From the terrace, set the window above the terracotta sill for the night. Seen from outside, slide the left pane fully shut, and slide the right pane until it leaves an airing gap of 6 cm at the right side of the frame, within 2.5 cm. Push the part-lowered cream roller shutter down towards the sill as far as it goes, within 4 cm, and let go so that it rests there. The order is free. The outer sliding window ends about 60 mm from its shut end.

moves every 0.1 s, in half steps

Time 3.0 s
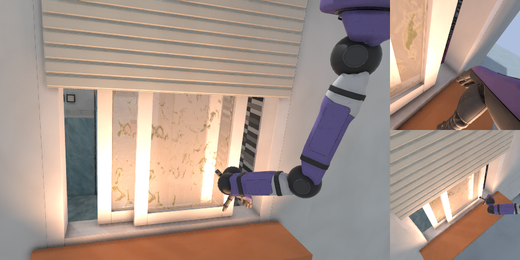C515 R554651522482595524581500559093t515490622i521603619m504605623r487605619l472601598e588583441

hold
E497510
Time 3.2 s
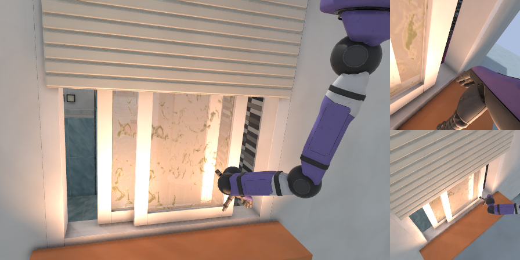C515 R554651522482595524581500559093t515490622i521603619m504605623r487605619l472601598e588583442

E491532
E484555
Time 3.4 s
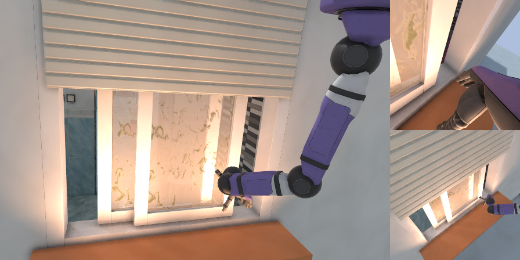C515 R554651522482595524581500559093t515490622i521603619m504605623r487605619l472601598e588583442

E481564
E484552
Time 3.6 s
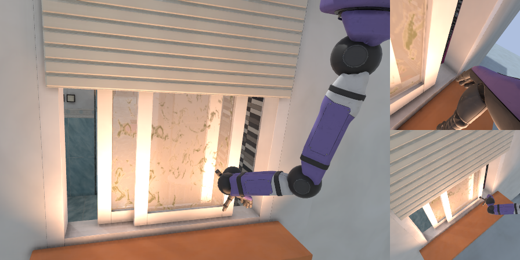C515 R554651522482595524581500559093t515490622i521603619m504605623r487605619l472601598e588583442

hold
hold
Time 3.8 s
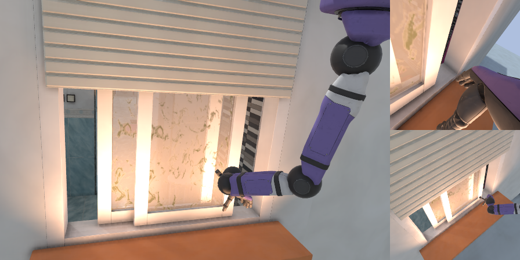C515 R554651522482595524581500559093t515490622i521603619m504605623r487605619l472601598e588583441

hold
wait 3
Rm500498500l500499501
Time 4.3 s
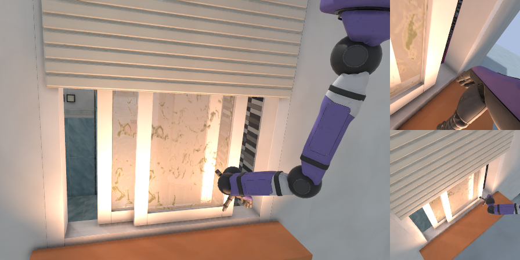C515 R554651522482595524581500559093t515490622i521603619m504605623r487605619l472601598e588583441

Rm500487501r499500499l499492504
Rm500485502r499488503l496490505
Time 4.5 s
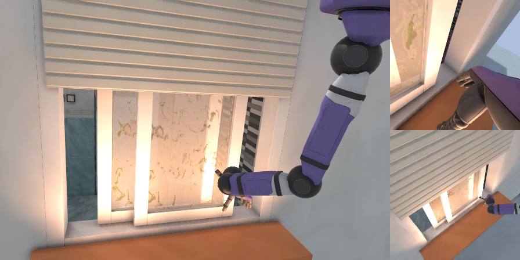C515 R554651522482595524581500559093t515490622i521603619m504598624r487605619l471597601e588583441

Rm498489502r496485504l496489505
Rm499486500r496485503l497488504
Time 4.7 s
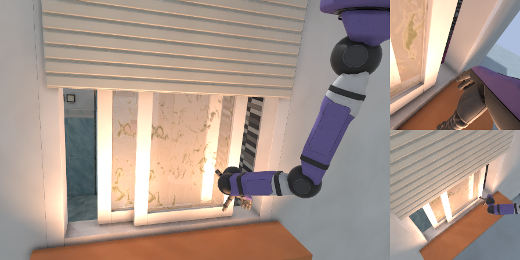C515 R554651522482595524581500559092t515490622i521603619m503590625r485593623l468590604e588583441

Rm500486499r498485502l498487503
Rm502486499r501485501l499487503
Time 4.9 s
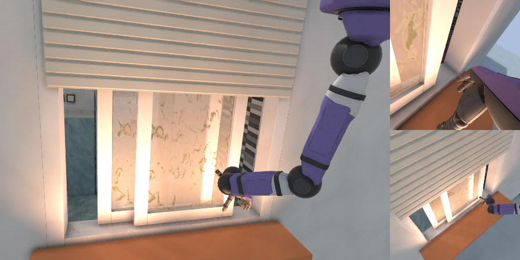C515 R554651522482595524581500559087t515490622i521603619m503580624r483585624l466581606e588583441

Rm501486497r502486500l501488502
Rm501486497r502486499l503488501
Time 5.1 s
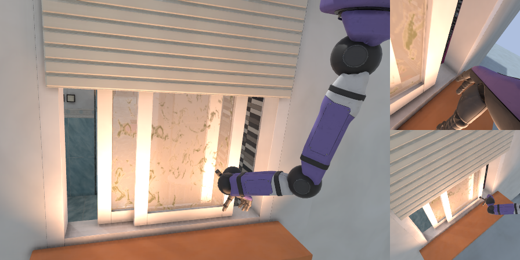C515 R554651522482595524581500559083t515490622i521603619m504572623r485576624l467574608e588583441

Rm500486496r502486498l504489500
Rm500487495r502486497l504489499
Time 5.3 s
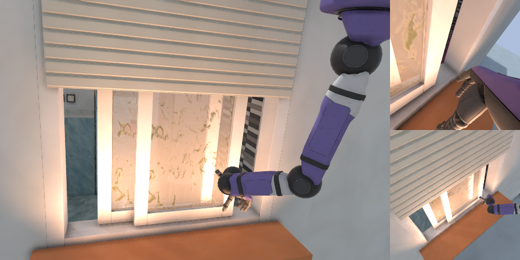C515 R554651522482595524581500559078t515490622i521603619m504563620r486567622l470567608e588583441

Rm500487494r502486497l504489499
Rm501488494r502487496l504489498 B501500500
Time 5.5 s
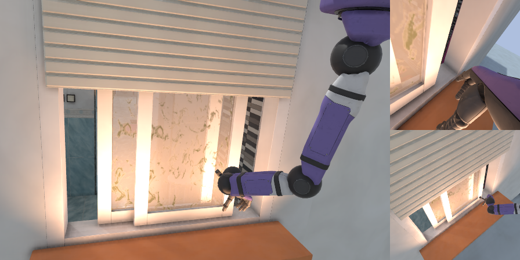C515 R554651522482595524581500559074t515490622i521603619m504555616r487558620l472560607e588583441

Rm501488493r502487495l504489497 B508500500
Rm500489492r502487494l504490497 B520500500
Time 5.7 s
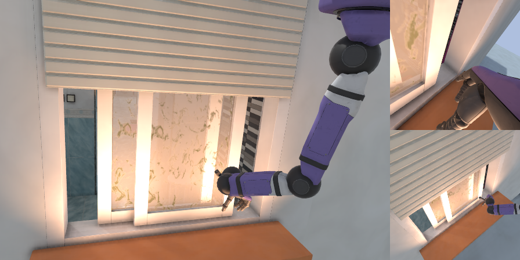C515 R553651521482595524581500559070t515490622i521603619m505547612r489550617l475553605e587583441

Rm500489492r501488493l504490496 B535500500
Rm500490491r501488493l504490495 B547500500
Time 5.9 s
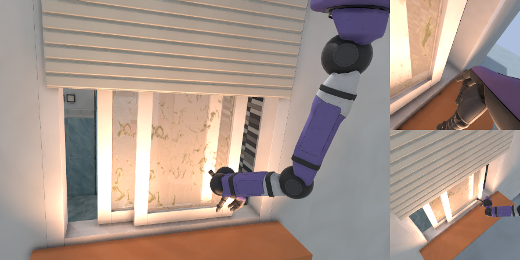C515 R545651519482595524581500559067t515490622i521603619m505540607r489542613l477546603e581583439

Rm500491491r502489492l504491495 B556500500
Rm501491490r501492493l504492495 B560500500
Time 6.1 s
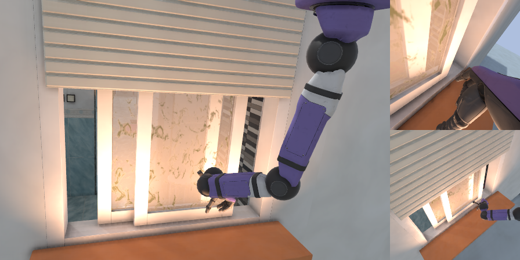C515 R533651515482595524581501559064t515490622i521603619m505535601r490535608l479541599e569583436

Rm500493490r501495495l503494495 B561500500
Rm500495492r500497495 B557500501
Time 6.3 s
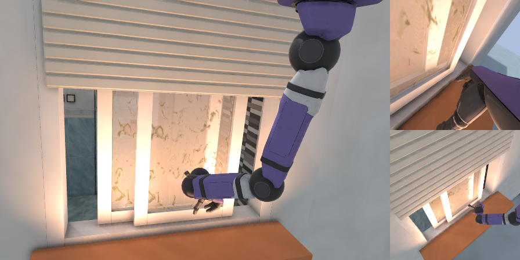C515 R520651511482595524581501559062t515490622i521603619m505530595r491532605l480537596e557583432

Rm500498494r500497496l502498497 B549500501
Rm500499495r500498496l502498497 B539500500
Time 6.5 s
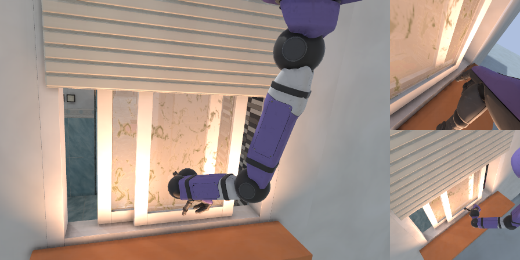C515 R510651508482595524581500559061t515490622i521603619m505529591r491530602l480535595e546583428

Rm500500496r500498496l503498497 B526500500
Rm500500495r501498496l503498497 B511500500
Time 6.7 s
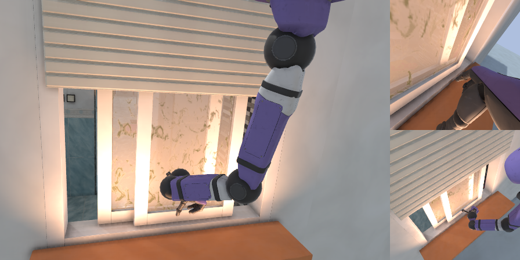C515 R505651506482595524581500559061t515490622i521603619m505529588r491529600l480534593e540583426

Rm500500496r501498496l503499497
Rm500500496r500498496l502499497
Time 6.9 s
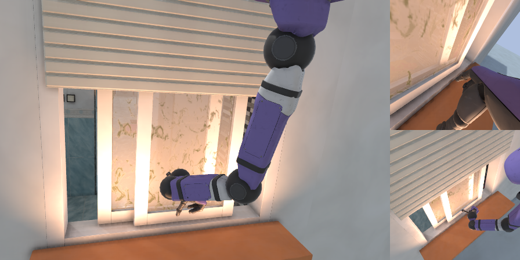C515 R506651506482595524581500559061t515490622i521603619m505529585r492528598l481533591e539583426

Rm500500497r500499496l502499497
Rr500499496l502499497
Rr500499496l503499496
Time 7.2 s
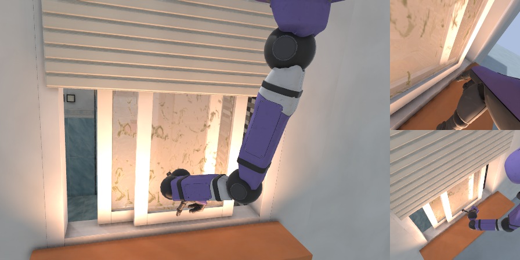C515 R506651507482595524581500559061t515490622i521603619m505529583r492527594l481532589e540583426

Rr500499496l503499496
Rr500499496l503499496
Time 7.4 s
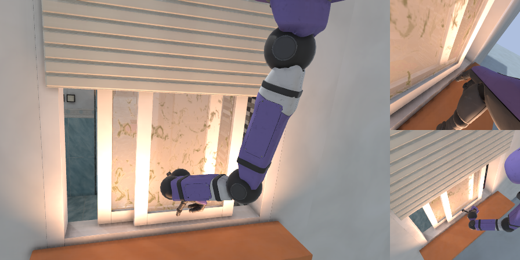C515 R506651507482595524581500559061t515490622i521603619m505529583r492526591l481531586e540583426

Rr500499496l503499496
Rr500500496l503499496
Rr500500496l503499496
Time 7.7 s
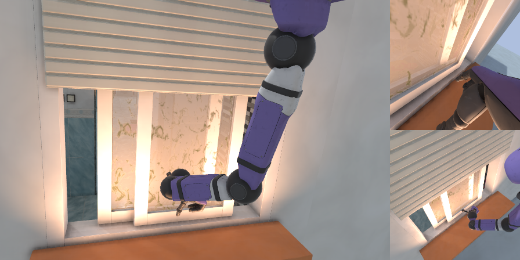C515 R506651507482595524581500559061t515490622i521603619m505529583r492526588l481530584e540583426

R492494493503494499500r500500496l503499496
R482488484505486497500r500500496l503499496
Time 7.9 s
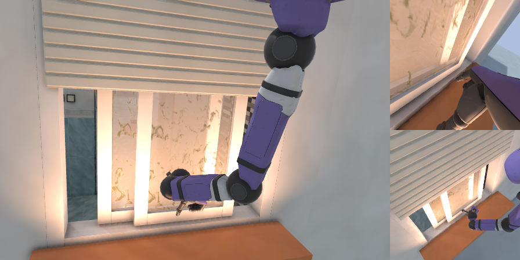C515 R505651506482595524580500560061t515490622i521603619m505529583r492526585l482529582e540583426

R465478470508474496500r500500496l502499496
R450468459513460493500r499500496l502500496
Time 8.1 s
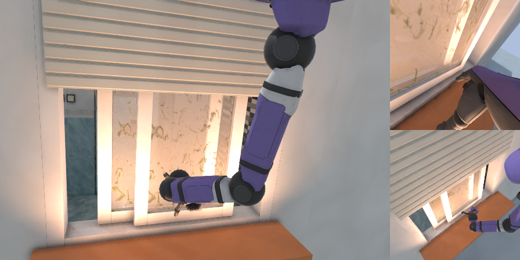C515 R502649503481595525574497567061t515490622i521603619m505529583r492525582l482529580e542583424

R435458452516448490500r499500496l502500496
R427452452519440487500l503500496
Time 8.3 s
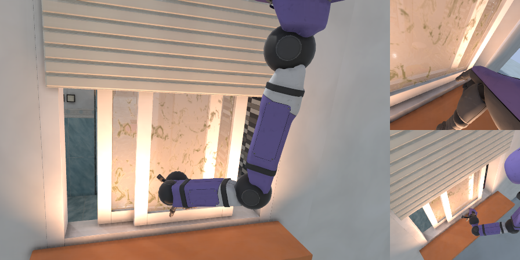C515 R495644498480594527560490579061t515490622i521603619m505529583r492525580l481529578e546584421

R421448456523438486500l503500496
R425450460524438484500
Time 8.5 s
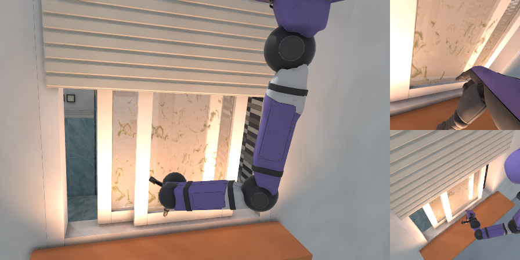C515 R489640494479593529545483588061t515490622i521603619m505529583r492525578l481528576e550584419

R423452465526440483500
R422450469526444483500
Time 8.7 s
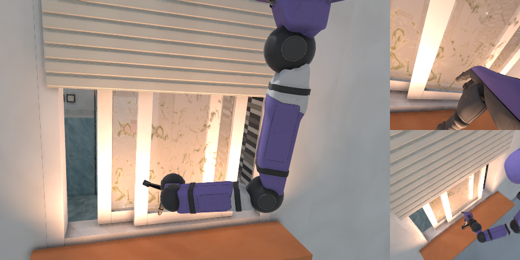C515 R478633489478592534517470594061t515490622i521603619m505529583r492525577l481528575e553584419

R423450472528446484500
R420448475530448484500
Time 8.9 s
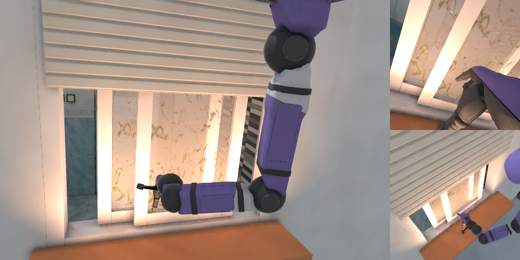C515 R470628486477589538496460591061t515490622i521603619m505529583r492525577l481528575e554584419

R418448480530454484500
R413446491529458486500
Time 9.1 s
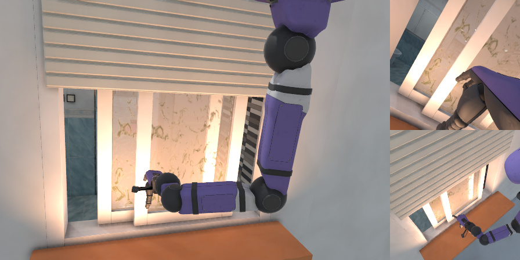C515 R461622484475586544478451584061t515490622i521603619m505529583r492525577l481528575e554584419

R416450513523470488500
R427460540511484491500
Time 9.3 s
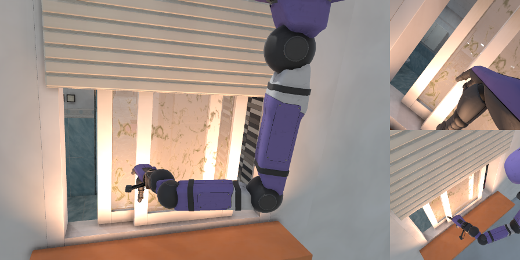C515 R452616485474583549465445576061t515490622i521603619m505529583r492525577l481528575e550584419

R445476560504492495500
R471492571
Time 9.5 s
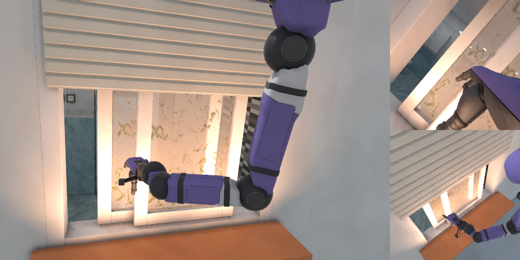C515 R445613492474583550461444573061t515490622i521603619m505529583r492525577l481528575e544584420

R490500572
R495500568
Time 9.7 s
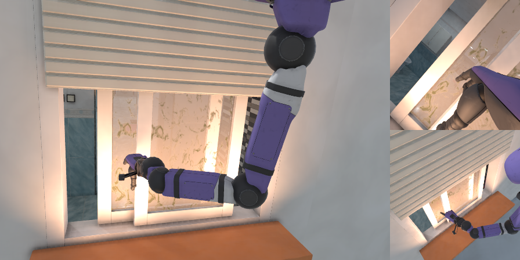C515 R444613499475583550461444573061t515490622i521603619m505529583r492525577l481528575e542583421

R509500551
R525502533
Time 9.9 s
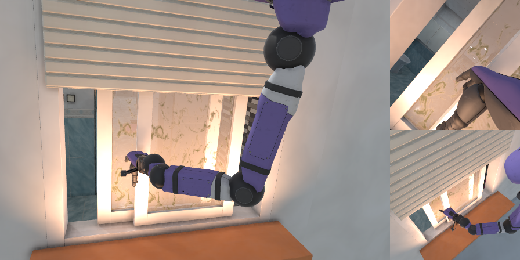C515 R444613506474583550461444573061t515490622i521603619m505529583r492525577l481528575e541583423

R538502520499502502500
R543500516
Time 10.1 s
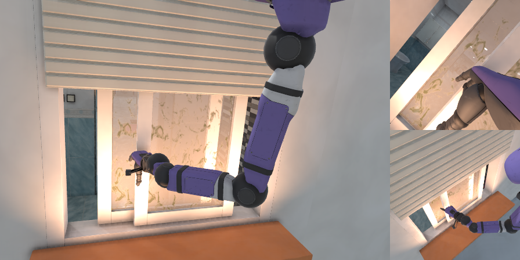C515 R448613508474583549462444574061t515490622i521603619m505529583r492525577l481528575e543584422

R546500514502504501500
R552502514502506501500
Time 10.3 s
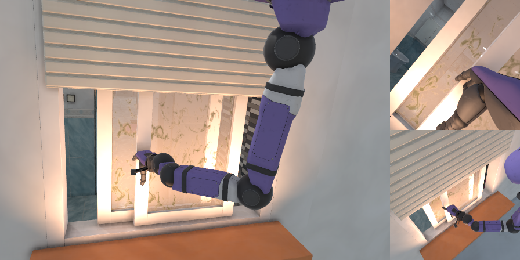C515 R452613509474583550462444573062t515490622i525605619m505529583r492525577l481528575e546584421

R563502520502510501500
R569502522501510503500
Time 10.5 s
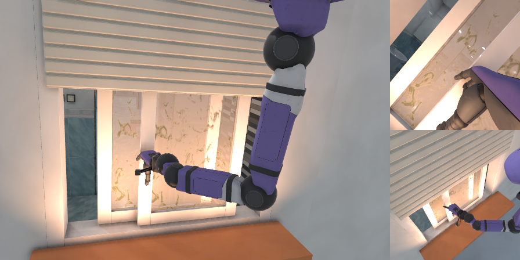C515 R457613511476583551463444574062t515490622i527605619m505529583r492525577l481528575e549584420

R559502519501508504500
R550502516501508504500
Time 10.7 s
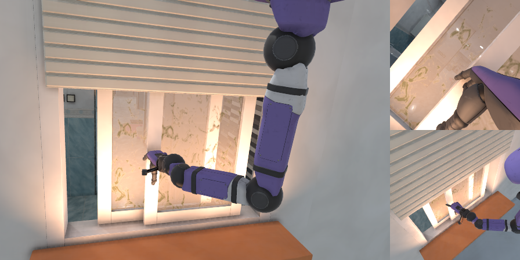C515 R463613512476582552465443574062t515490622i526605619m505529583r492525577l481528575e553584419

R540502513
R534502511
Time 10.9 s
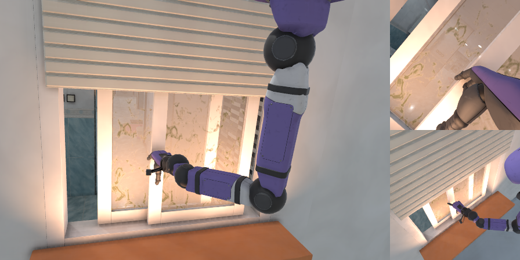C515 R466613514477582553466443574062t515490622i526605619m505529583r492525577l481528575e555584418

R523502505
hold
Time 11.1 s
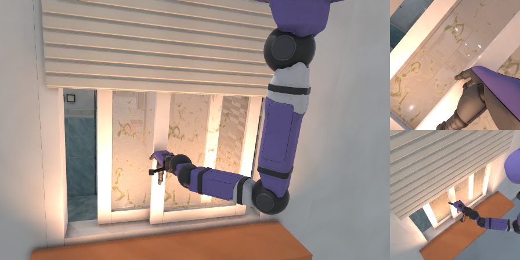C515 R469613514477582553466443574062t515490622i526605619m505529583r492525577l481528575e556584417

R508500502
hold
hold
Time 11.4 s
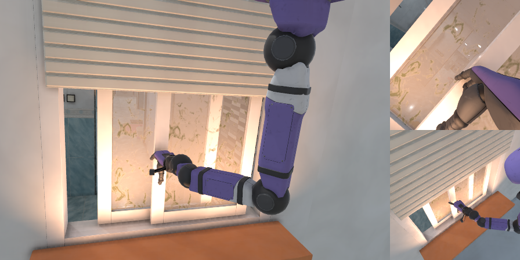C515 R469613514477582553466443575062t515490622i525605619m505529583r492525577l481528575e556584417

R497502501499502502500
R483502501499500502500
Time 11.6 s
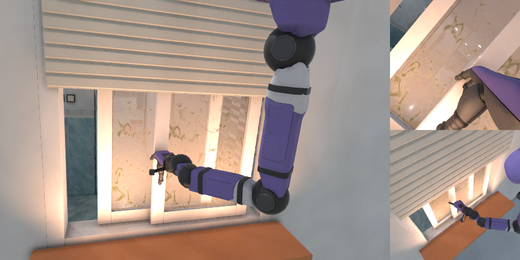C515 R468613514477582553466443575062t515490622i524605619m505529583r492525577l481528575e555584417

R458502499501496503500
R434500496501492503500
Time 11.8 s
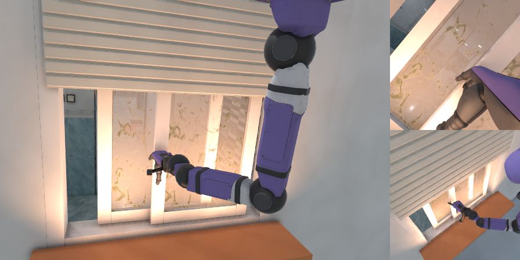C515 R465613514476582553465442574061t515490622i521604619m505529583r492525577l481528575e553584418

R422500494501490503500
R423502499501490503500
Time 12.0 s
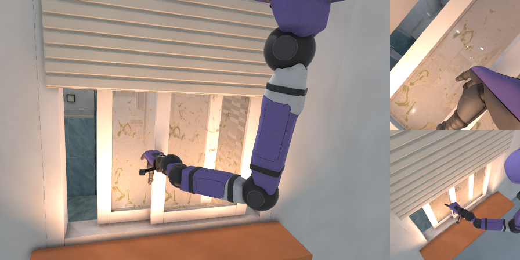C515 R456613514473581552463441572061t515490622i521604619m505529583r492525577l481528575e548584421

R424502501502490501500
R424500503502490501500
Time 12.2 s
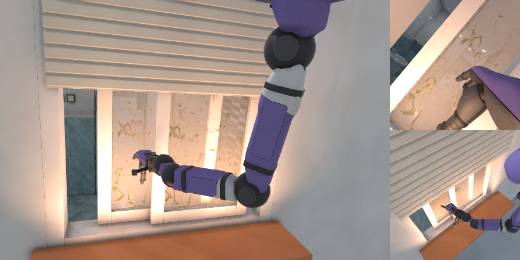C515 R448614514471581552461441570061t515490622i521604619m505529583r492525577l481528575e543584424

R432500504502490501500
R440500504501492503500
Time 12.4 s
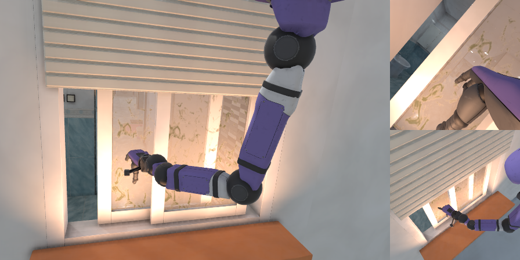C515 R441614513469580552458440568057t515490622i520595621m505529583r492525577l481528575e538583426

R449500496499494502500
R454498492
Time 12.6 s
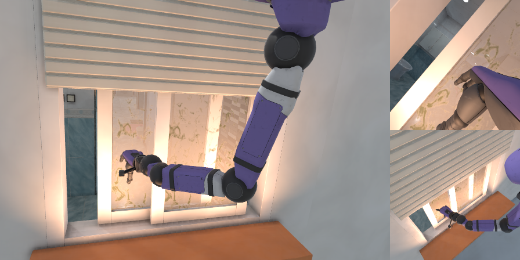C515 R435614512467580551457439567055t515490622i520592622m505529583r492525577l481528575e535582427

R459498491
R458496493
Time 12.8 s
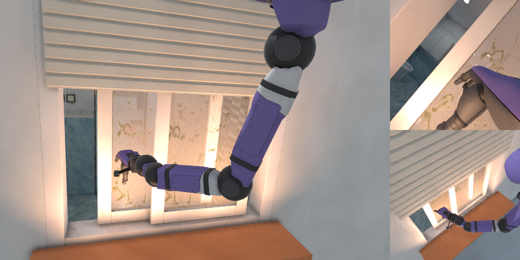C515 R431614511467580551457439567056t515490622i520593622m505529583r492525577l481528575e532581427

R456498494500498500500
R448498492500494500500
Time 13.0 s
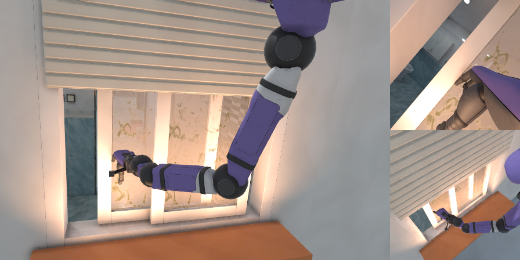C515 R428614510467579551457439567056t515490622i517592622m505529583r492525577l481528575e529581428

R437500488500490500500
R429500486502488501500
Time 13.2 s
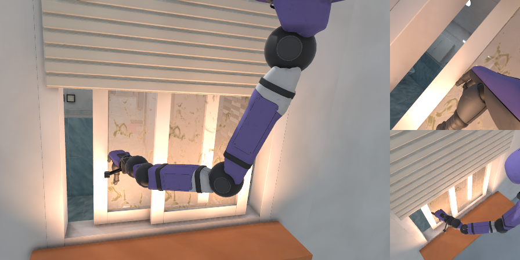C515 R422614508465579551456438565056t515490622i515592622m505529583r492525577l481528575e525580428

R429500486502488501500
R431498485500488500500
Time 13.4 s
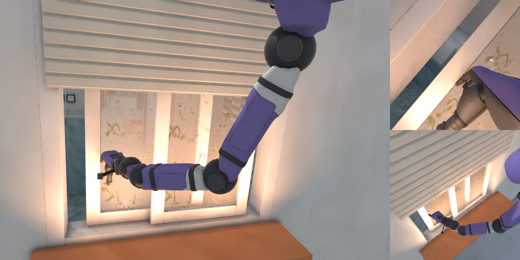C515 R416614506463578551455437563056t515490622i515592622m505529583r492525577l481528575e521578429

R437498487500488500500
R445498489500490500500
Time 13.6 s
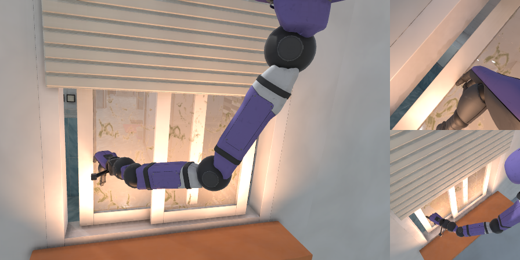C515 R410614504461577550453437561056t515490622i515593621m505529583r492525577l481528575e517576430

R455498490
R463498492
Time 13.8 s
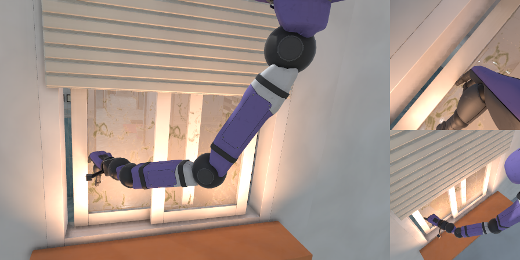C515 R406614503460577550452436561056t515490622i516593621m505529583r492525577l481528575e514575430

R470498495
R477496499
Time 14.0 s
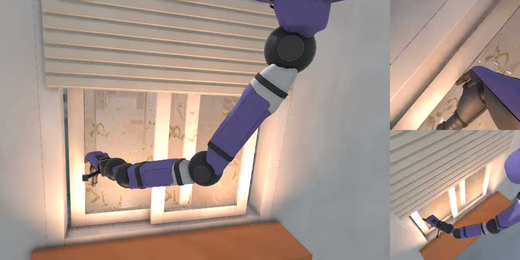C515 R403615502460577549452437561056t515490622i516594621m505529583r492525577l481528575e511574430

R481496500
R481496500
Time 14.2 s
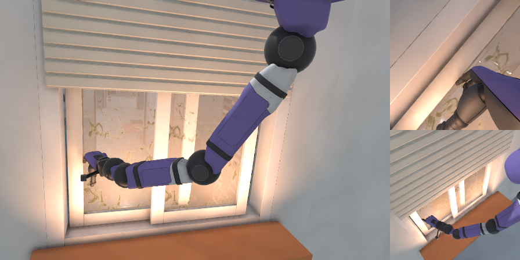C515 R402615502460577549452437561056t515490622i516594621m505529583r492525577l481528575e510573431

R479496500
R479496500
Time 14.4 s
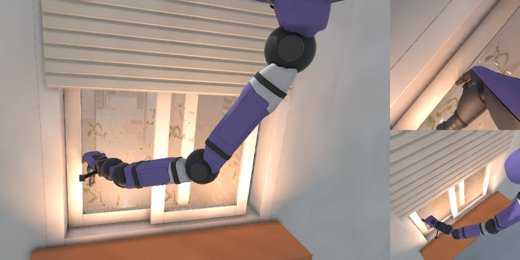C515 R401614502460577549452437561056t515490622i516594621m505529583r492525577l481528575e509572431

R482496498
R484496499
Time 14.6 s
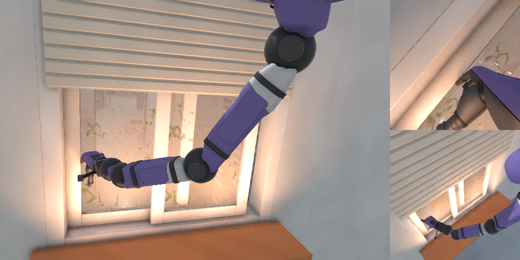C515 R400614501460577549452437561056t515490622i516594621m505529583r492525577l481528575e508572431

R485496502
hold
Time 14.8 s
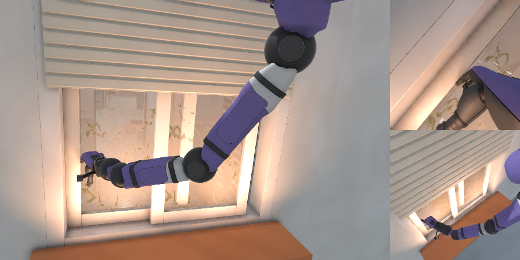C515 R400614501460577550452437561056t515490622i515594621m505529583r492525577l481528575e507572431

R487496502
hold
R487496500t500504500i506500501m500507517r499506516l502503509
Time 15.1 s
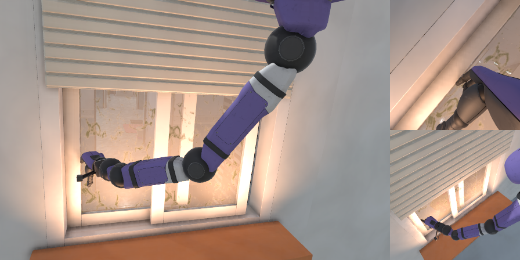C515 R400615501460577550452436561056t515490622i515594621m505529583r492525577l481528575e507572431

R494490492t500505500i506499501m499532540r496533542l496520528
R504482480501498498500t500505500i506498501l491531530
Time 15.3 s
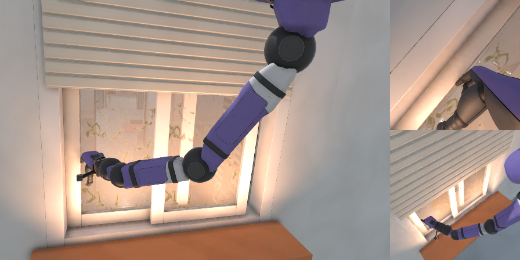C515 R400614501460577550452436561056t515493622i516592622m505537602r491532597l480533588e508572430

R524468457504500501500t500505500i505497501m499522520l492528520
R544456439506500502500t500505500i504496501m499504505r499506505l495514506
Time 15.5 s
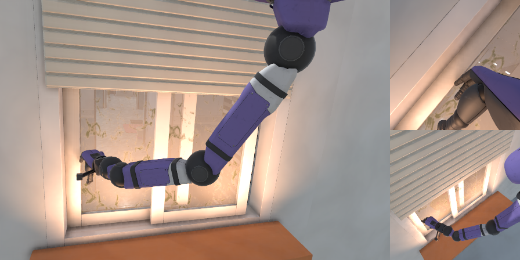C515 R402610497460576550453435560063t515496622i520591622m504558622r488556618l474556607e511574428

R561454431506504502500t500505500i501495501m500497501r499498501l499502501
R563448432508506502500t500505500i500495500m500496500r500496500l500498500
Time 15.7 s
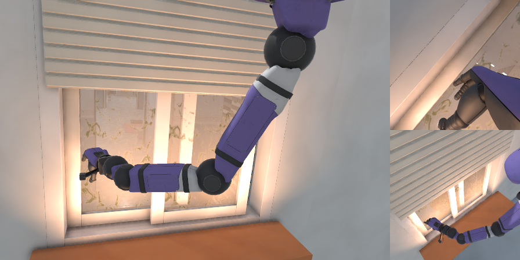C515 R408605490460575552454434559058t515499622i521587623m504557623r488555619l472559607e519578424

R561442433508506502500t500505500m500495500r500496500
R564438438508506502500t500505500i500498500m500496500l500497500
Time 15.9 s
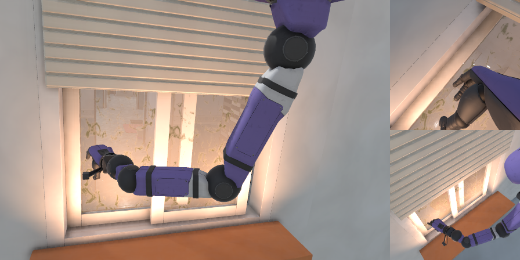C515 R415599482460573555456432559052t515502622i521584623m504554623r488553619l473557607e526580420

R562430448507508504500t500505500i500496500
R561422459507508504500t500505500i500495500l500497500
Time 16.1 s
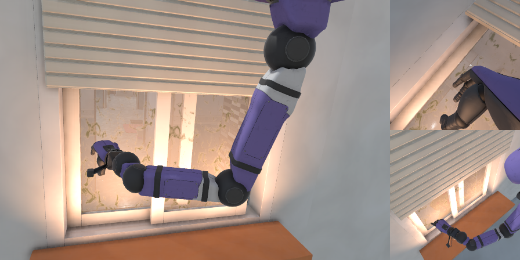C515 R422592476460571558458430558047t515505622i521583623m504552623r488552619l472556607e531582418

R556412476511510506500t500505500i500497500
R554406490513512506500t500505500i500496500
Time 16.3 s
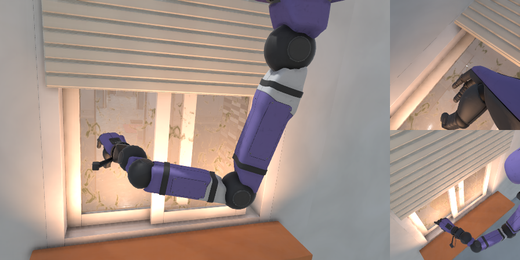C515 R428583473461569561462427557042t515508622i521580623m504551623r488551619l472554607e534582417

R547402504515512507500t500505500i500495500
R544400514513512506500t500505500
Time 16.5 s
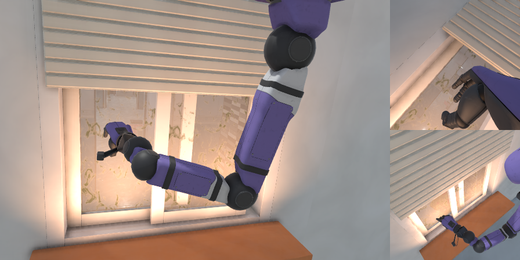C515 R433572473462564566466424555038t515511622i521577623m504551623r488551619l472554607e535582416

R542398520511512506500t500505500i500494500
R540400521511510506500t500505500i500494500
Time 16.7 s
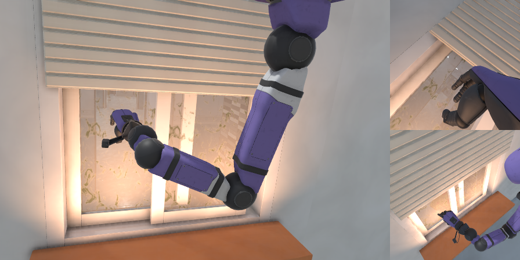C515 R438561476463561570469421553033t515515622i521574623m504551623r488551619l472554607e533582416

R540400521513510506500t500507500i500494500
R540400521513510506500t500510500i500494500
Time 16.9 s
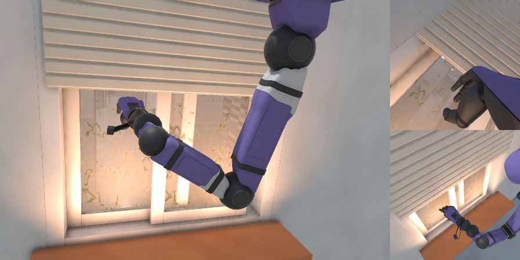C515 R442550478464557574473418550028t515518622i521570623m504551623r488551619l472554607e531582416

R540400521511512506500t500510500i500494500
R540400521511512506500t499509500i500494500
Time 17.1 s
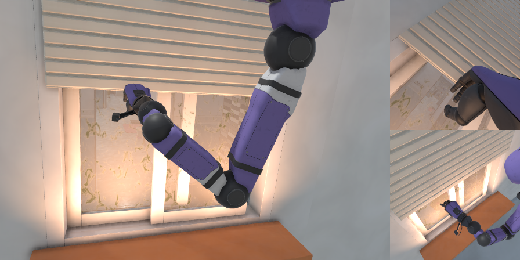C515 R446539480466554577476416548020t515524622i521567623m504551623r488551619l472554607e528581416

R540400519511510506500t500508500i500494499
R540402521511510506500t500508500i500494499
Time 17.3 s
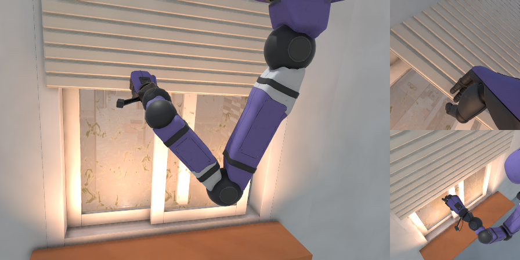C515 R451529482468550580480413546013t515529622i521563623m504551623r488551619l472554607e523579416

R533410521511510506500t500508500
R529424520511508506500t500507500
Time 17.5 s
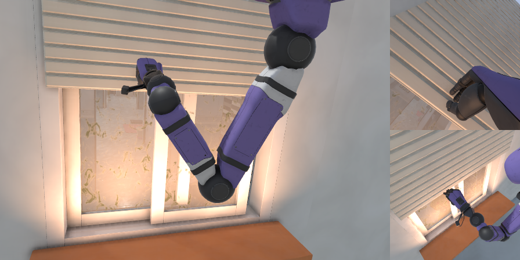C515 R455518485470546583483411543007t515534622i521559622m504551623r488551619l472554607e518577416

R522442524509506505500t500507500i500497499
R514456534505506504500t500506500i500496499
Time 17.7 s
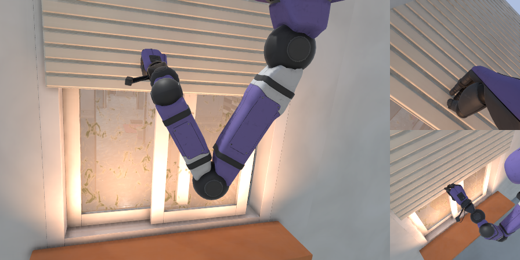C515 R457512487471543585486410541002t515538622i521558622m504551623r488551619l472554607e514576417

R507470538503504503500t500506499
R504478535504502501500i500502501
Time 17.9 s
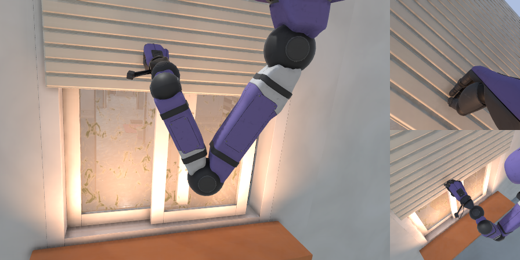C515 R458508492472542586487409540000t515542622i521556621m504551623r488551619l472554607e512575419

R499490529t500502500i501500500
R495496522i500498499
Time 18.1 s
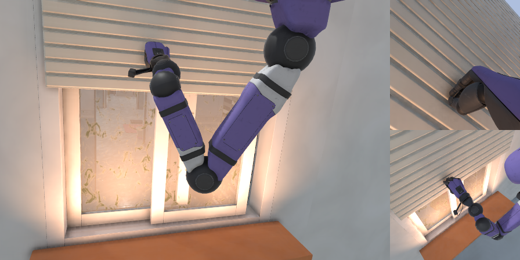C515 R458507495472541587487409539000t515543622i521557622m504552623r488551619l472554607e511574421

R496500511i500497499
Ri500504501
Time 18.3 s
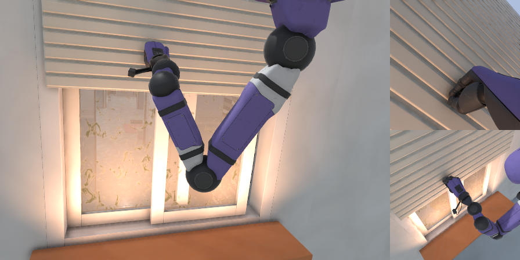C515 R458507496472541587487409539000t515542623i521554621m504551623r488551619l472554607e510574421

hold
hold
R500502508t500501499i500509502r500501500
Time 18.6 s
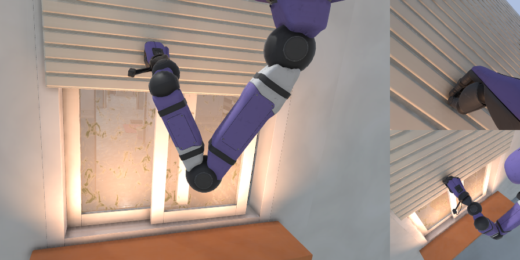C515 R458507496472541587487409539000t515542623i521555621m504551623r488551619l472554607e511574421

R497502516t501509496i500505501m500498499
R495502522t501514494i500503501m500497499
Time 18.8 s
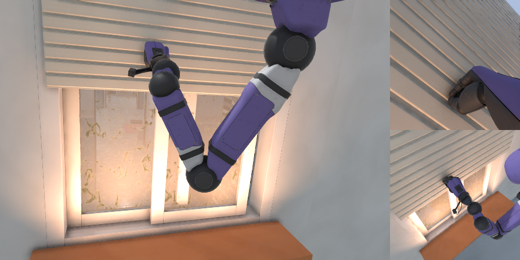C515 R458506496472540587487409538000t515543622i521553620m504549622r488552619l472554607e511574422

R495504523t500505498i500508502m500501500
R495508522m500502501
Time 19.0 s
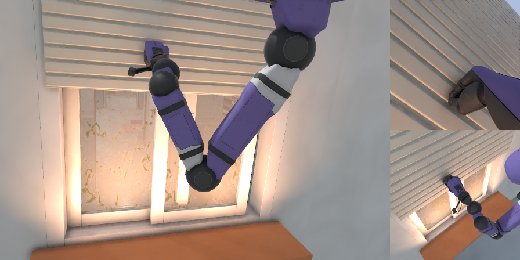C515 R458506497471540587487408538000t515542622i521551620m504547621r488551619l472554607e510574422

R496514520498502499500t501506498i501510503r500500501
R495522522
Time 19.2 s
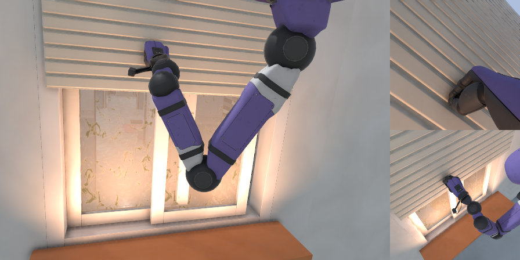C515 R458506497472540587488409538000t515541623i520550620m504548621r488551619l472554607e511574422

R495532522496500499500
R495544522
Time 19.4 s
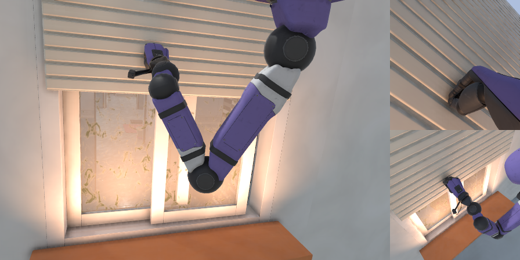C515 R458508497471541587488409539000t515541623i521550619m504547621r488550619l472554607e512575422

R495556522495498496500
R495568523493498496500t500507498
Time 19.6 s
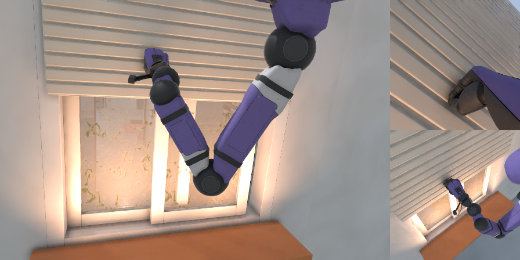C515 R458512497471542586487409540000t515541623i521550619m504547621r488549619l472554607e517577422

R495576523493498496500
R497582522493498496500t500507497i501512503
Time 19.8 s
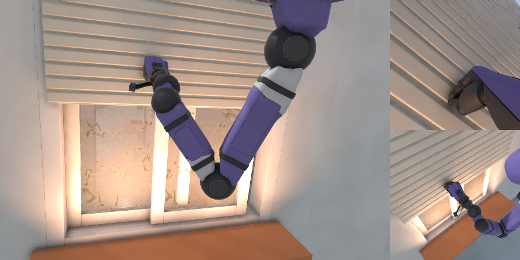C515 R458520497471544585485410542000t515540623i521549619m505546620r488548619l472554607e522579421

R497584522493496496500t502517492i501506502m500501501
R497584522493496496500t504529484i500499499m500497499
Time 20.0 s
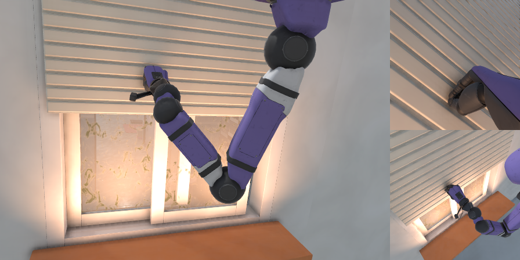C515 R458528497470547583484412544000t515541623i521549619m505546620r488548618l472554607e529581421

R497586522491498495500t505535479i500495498m500495498r499504501
R495586522491498495500
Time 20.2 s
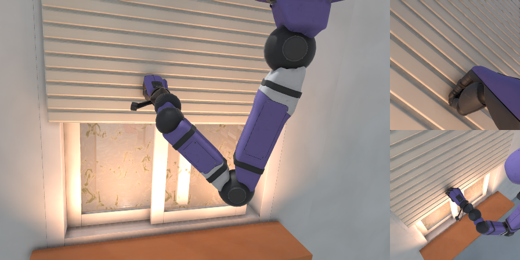C515 R457536497470549581482413546000t514543622i521548618m504545620r488547618l472554607e534582421

R497584522493496496500
R497584522493496496500t506533483i499498499m501496499r499502502l500498500
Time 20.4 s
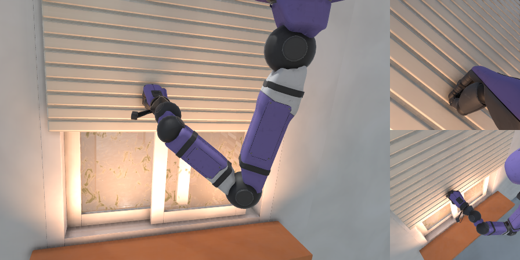C515 R457544497469552580480414548000t514543622i521547619m504545620r488547617l472554607e539583420

R497586522492496498500t505527487i499501500m501497500
R497586522492496498500t504523490i500502501m501498500l500497499
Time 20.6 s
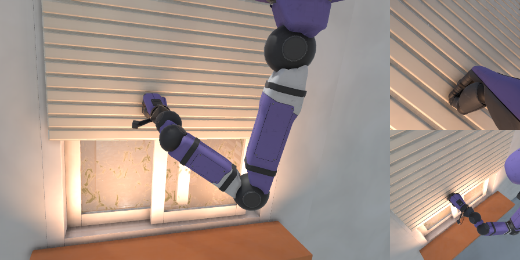C515 R457553497468554578478416550000t514543622i521548619m504544621r488546618l472552607e544584420

R497588522493498496500t503518494i500505502m500499501r499502502
R497586522493498496500t502513496i500508503m500501501
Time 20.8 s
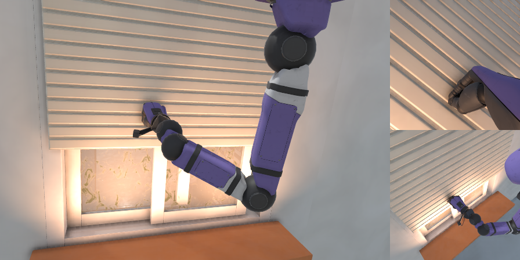C515 R457561497468557576477418552000t514542623i521548619m504544621r488545618l472551606e548584419

R499586523493496496500t502514495i500507502l500499500
R499584523493496496500
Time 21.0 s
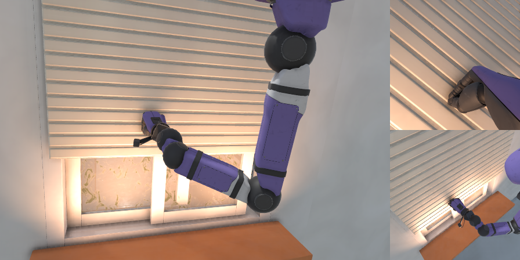C515 R457569498467559574475419553000t514541624i520548619m504543621r488544618l472550606e551584419

R499584523493498496500
R499584523495498496500
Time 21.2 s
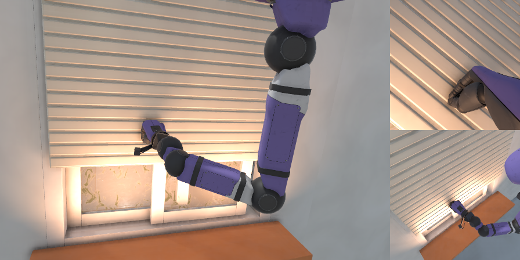C515 R457577498467561572473421555000t515541624i520548618m505543621r488543618l472550606e554584419

R499582523494496498500
R499582523492496498500
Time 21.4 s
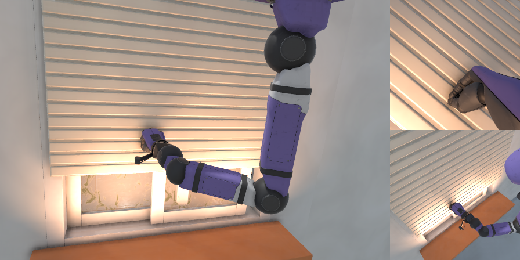C515 R457584498467563571472422556000t515541624i520548618m505543621r488543617l472550606e556584418

R499582525493498496500
R499584525495498496500
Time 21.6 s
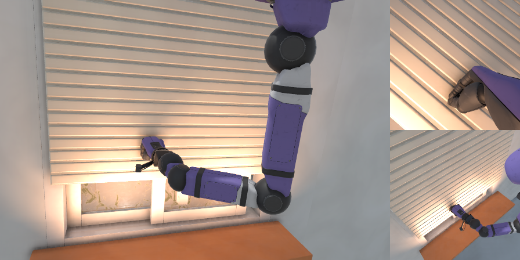C515 R457594498467566568470425558000t515541624i520548618m505543620r488543617l472550606e557584418

R499582523494496498500
R499582525492496498500
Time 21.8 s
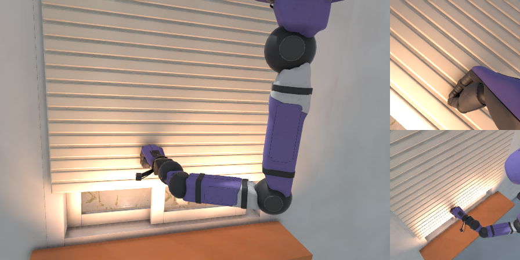C515 R457602498466567566468426559000t515541624i520548618m505543620r488543617l473549606e557584418

R499582525493496496500
R499582525495496496500
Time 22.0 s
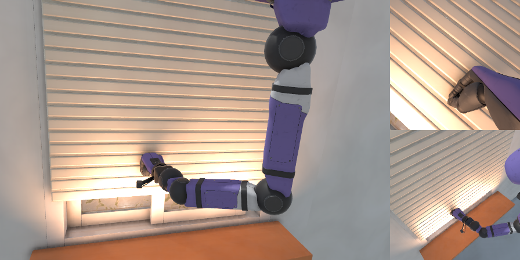C515 R457610498467570563466428561000t515541624i520548618m505543620r489542617l473548606e557584418

R500582525495496496500
R500582525494496498500t501512494i500506502m500506501r499509502l499506501
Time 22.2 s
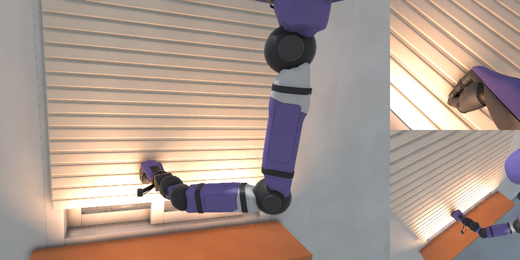C515 R457618498467571561464430562000t515541624i520549619m505543620r489542617l473548605e556584418

R500580527492498498500t501514493i500505502
R498580527493496496500t502515493i500504502
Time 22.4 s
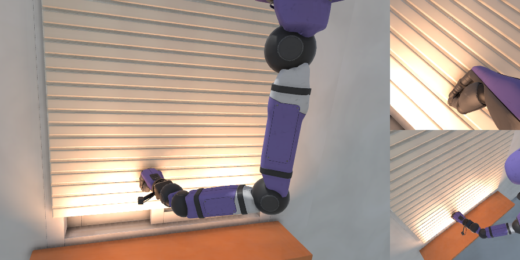C515 R457627498467573559463432563000t515542623i521550619m505544620r489544616l474549606e555584418

R497578529493496496500t502515493i500502501m500504501
R495578528492496498500t502516493i500501501m500503501r499507503
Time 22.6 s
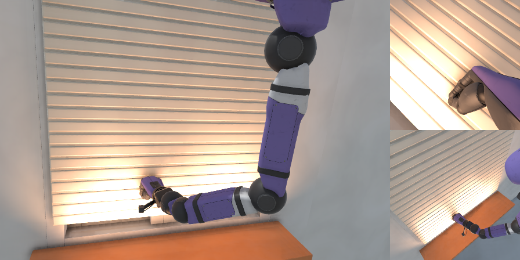C515 R458635498467574558461433564000t515542623i521551620m505545620r489545616l475550606e553584419

R495574530490496497500t502515494
R495568530489496496500t502516493
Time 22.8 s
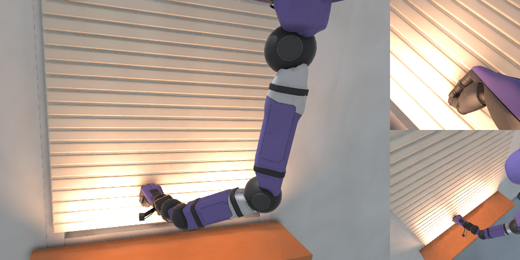C515 R458643498467575557460434564000t515543622i521551620m505545620r489545616l475550606e550584420

R495556530490496497500t501513495i500502501
R495544530t500507497i500504501m499505501
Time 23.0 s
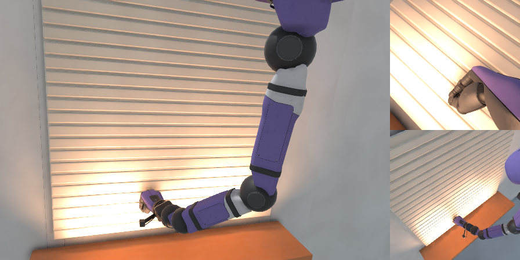C515 R458649498467577555459436565000t515543622i521552620m505545621r489545616l475550606e547584421

R493536529492498498500t500503499i500506502m499506502
R493530529t500503498
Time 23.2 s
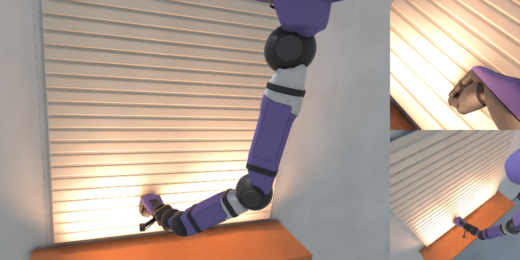C515 R458653497467577555458436564000t515542623i521552620m505545620r489545617l475550606e545584422

R492528531t500504498m499506502
R493532529t500505498
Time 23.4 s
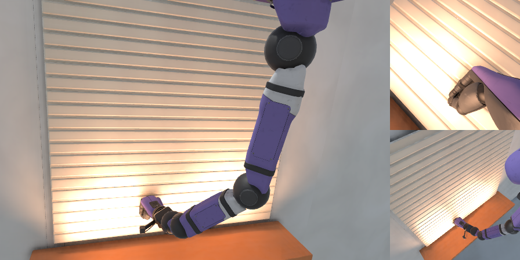C515 R458655497467577555458436564000t515542622i521553620m505545620r489546617l475550606e543584422

R493530529t500506498i501504501m499506502
R491528529492498500500
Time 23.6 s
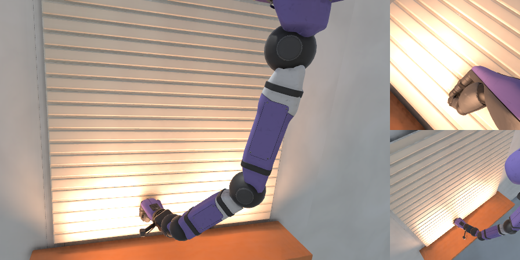C515 R458658498467577555458436565000t516542622i521553620m504545620r489546617l475550606e540583423

R491522529
R491516529i500504501
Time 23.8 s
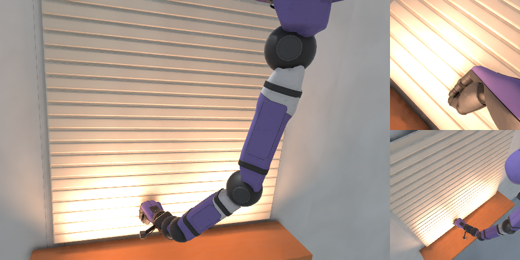C515 R458659498467577554458436565000t516542622i521553620m504545620r489546617l475550606e539583424

Rt500505498
hold
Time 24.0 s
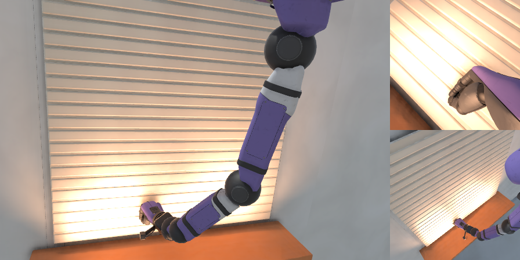C515 R458660498467577554458436565000t516542622i521553620m504545620r489546617l475551606e538583424

Ri500503501
Rm499507502
R492504525t500501499i500506502m498510504r499508503l497506501
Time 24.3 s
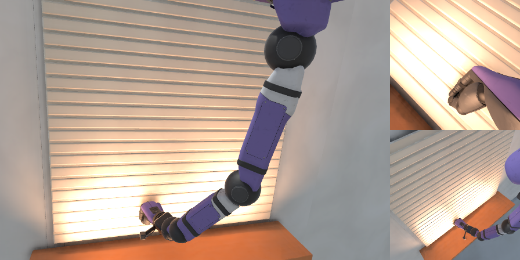C515 R458660497467577554458437565000t516542622i521553621m504545620r489546617l474551606e538583424

R498502514t499481503i501522503m497524506r497527507l494521502
R506496494t500460503i501542501m496549506r497545506l495541497
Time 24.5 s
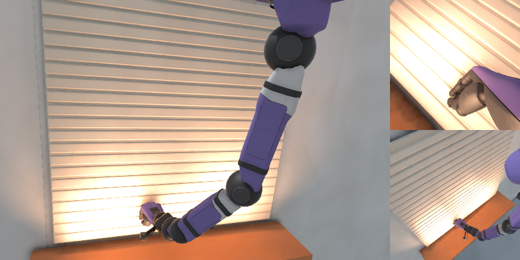C515 R459661496467578553458438566009t515534624i521560622m503555623r488553619l473558608e539583424

R518484470t500453500i501546498m498554501r497551503l497546493
R523468455497498501500t500463497i500540495m499547498r500544499l499536491
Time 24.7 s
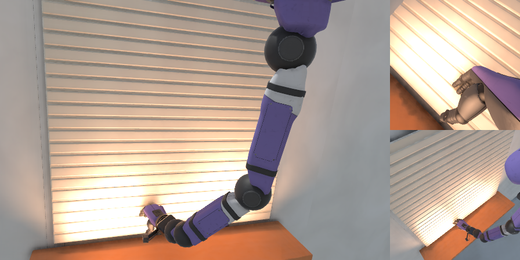C515 R463660491468579552458439567071t516502625i522591622m502584626r487580624l471590604e544584421

R526458445496492499500t500481496i499528492m501536494r500534495l501525489
R534456433493488496500i499511496m503528493r502524494l501510494
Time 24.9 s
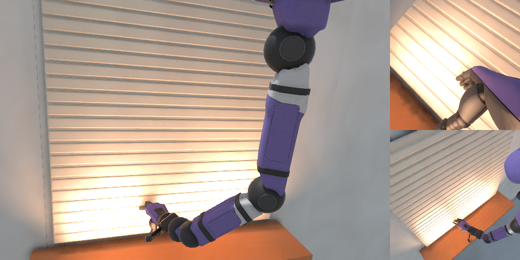C515 R465655484467580550455440567093t516491623i521608617m502608622r487603620l472603598e553584419

R542454425492486493500i499500500m503508498r501512495l500502499
R537450430492484493500i500495502m501495501r500501499
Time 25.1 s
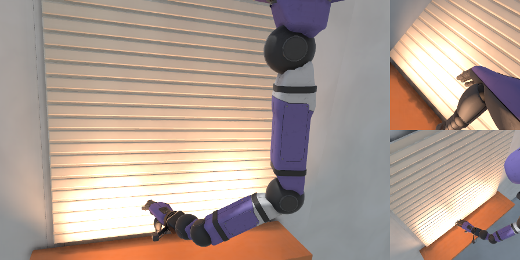C515 R470650476466583545451444566093t516490622i521607618m504614620r488610617l472604597e565583417

R535452436492486493500t499500500m500491503r499497501
R530460444493488496500m500493502l500499501
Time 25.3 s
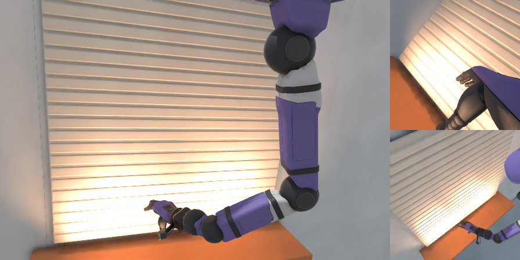C515 R473645469466585541446447565093t515489622i521605619m504607622r487607618l472602598e575581419

R520472462496492499500m500497501r500498501
R513484479498494499500i500499500
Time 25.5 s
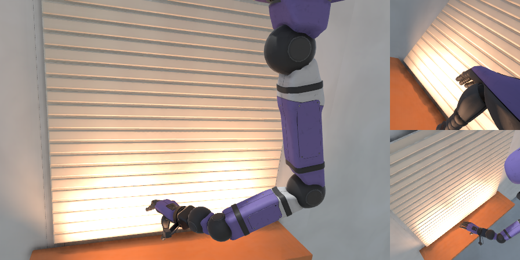C515 R475642465466585539444448564093t515490622i521604619m504605623r487606619l472602598e580580421

hold
hold
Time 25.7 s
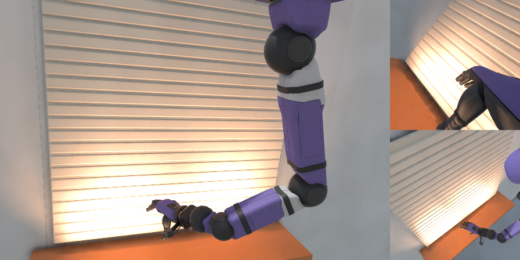C515 R476642465465586539443448564093t515490622i521603619m504605623r487606619l472602598e582579422

hold
hold
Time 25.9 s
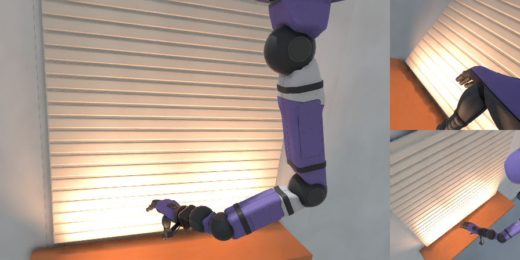C515 R476642465465585539443448564093t515490622i521603619m504605623r487606619l472602598e582579422

hold
hold
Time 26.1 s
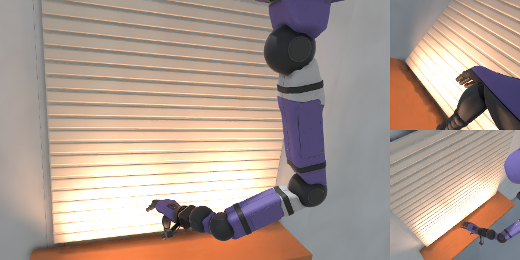C515 R476642465465585539443448564093t515490622i521603619m504605623r487606619l472602598e582579422

hold
hold
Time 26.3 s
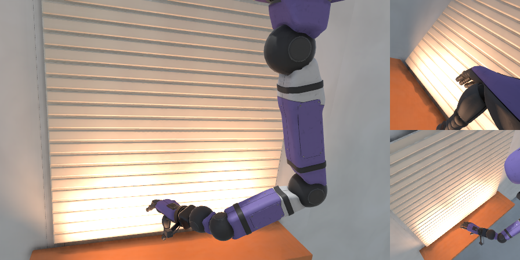C515 R476642465465585539443448564093t515490622i521603619m504605623r487606619l472602598e582579422

hold
hold
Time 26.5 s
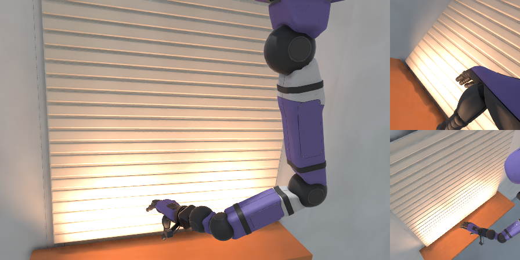C515 R476642465465585539443448564093t515490622i521603619m504605623r487606619l472602598e582579422

done
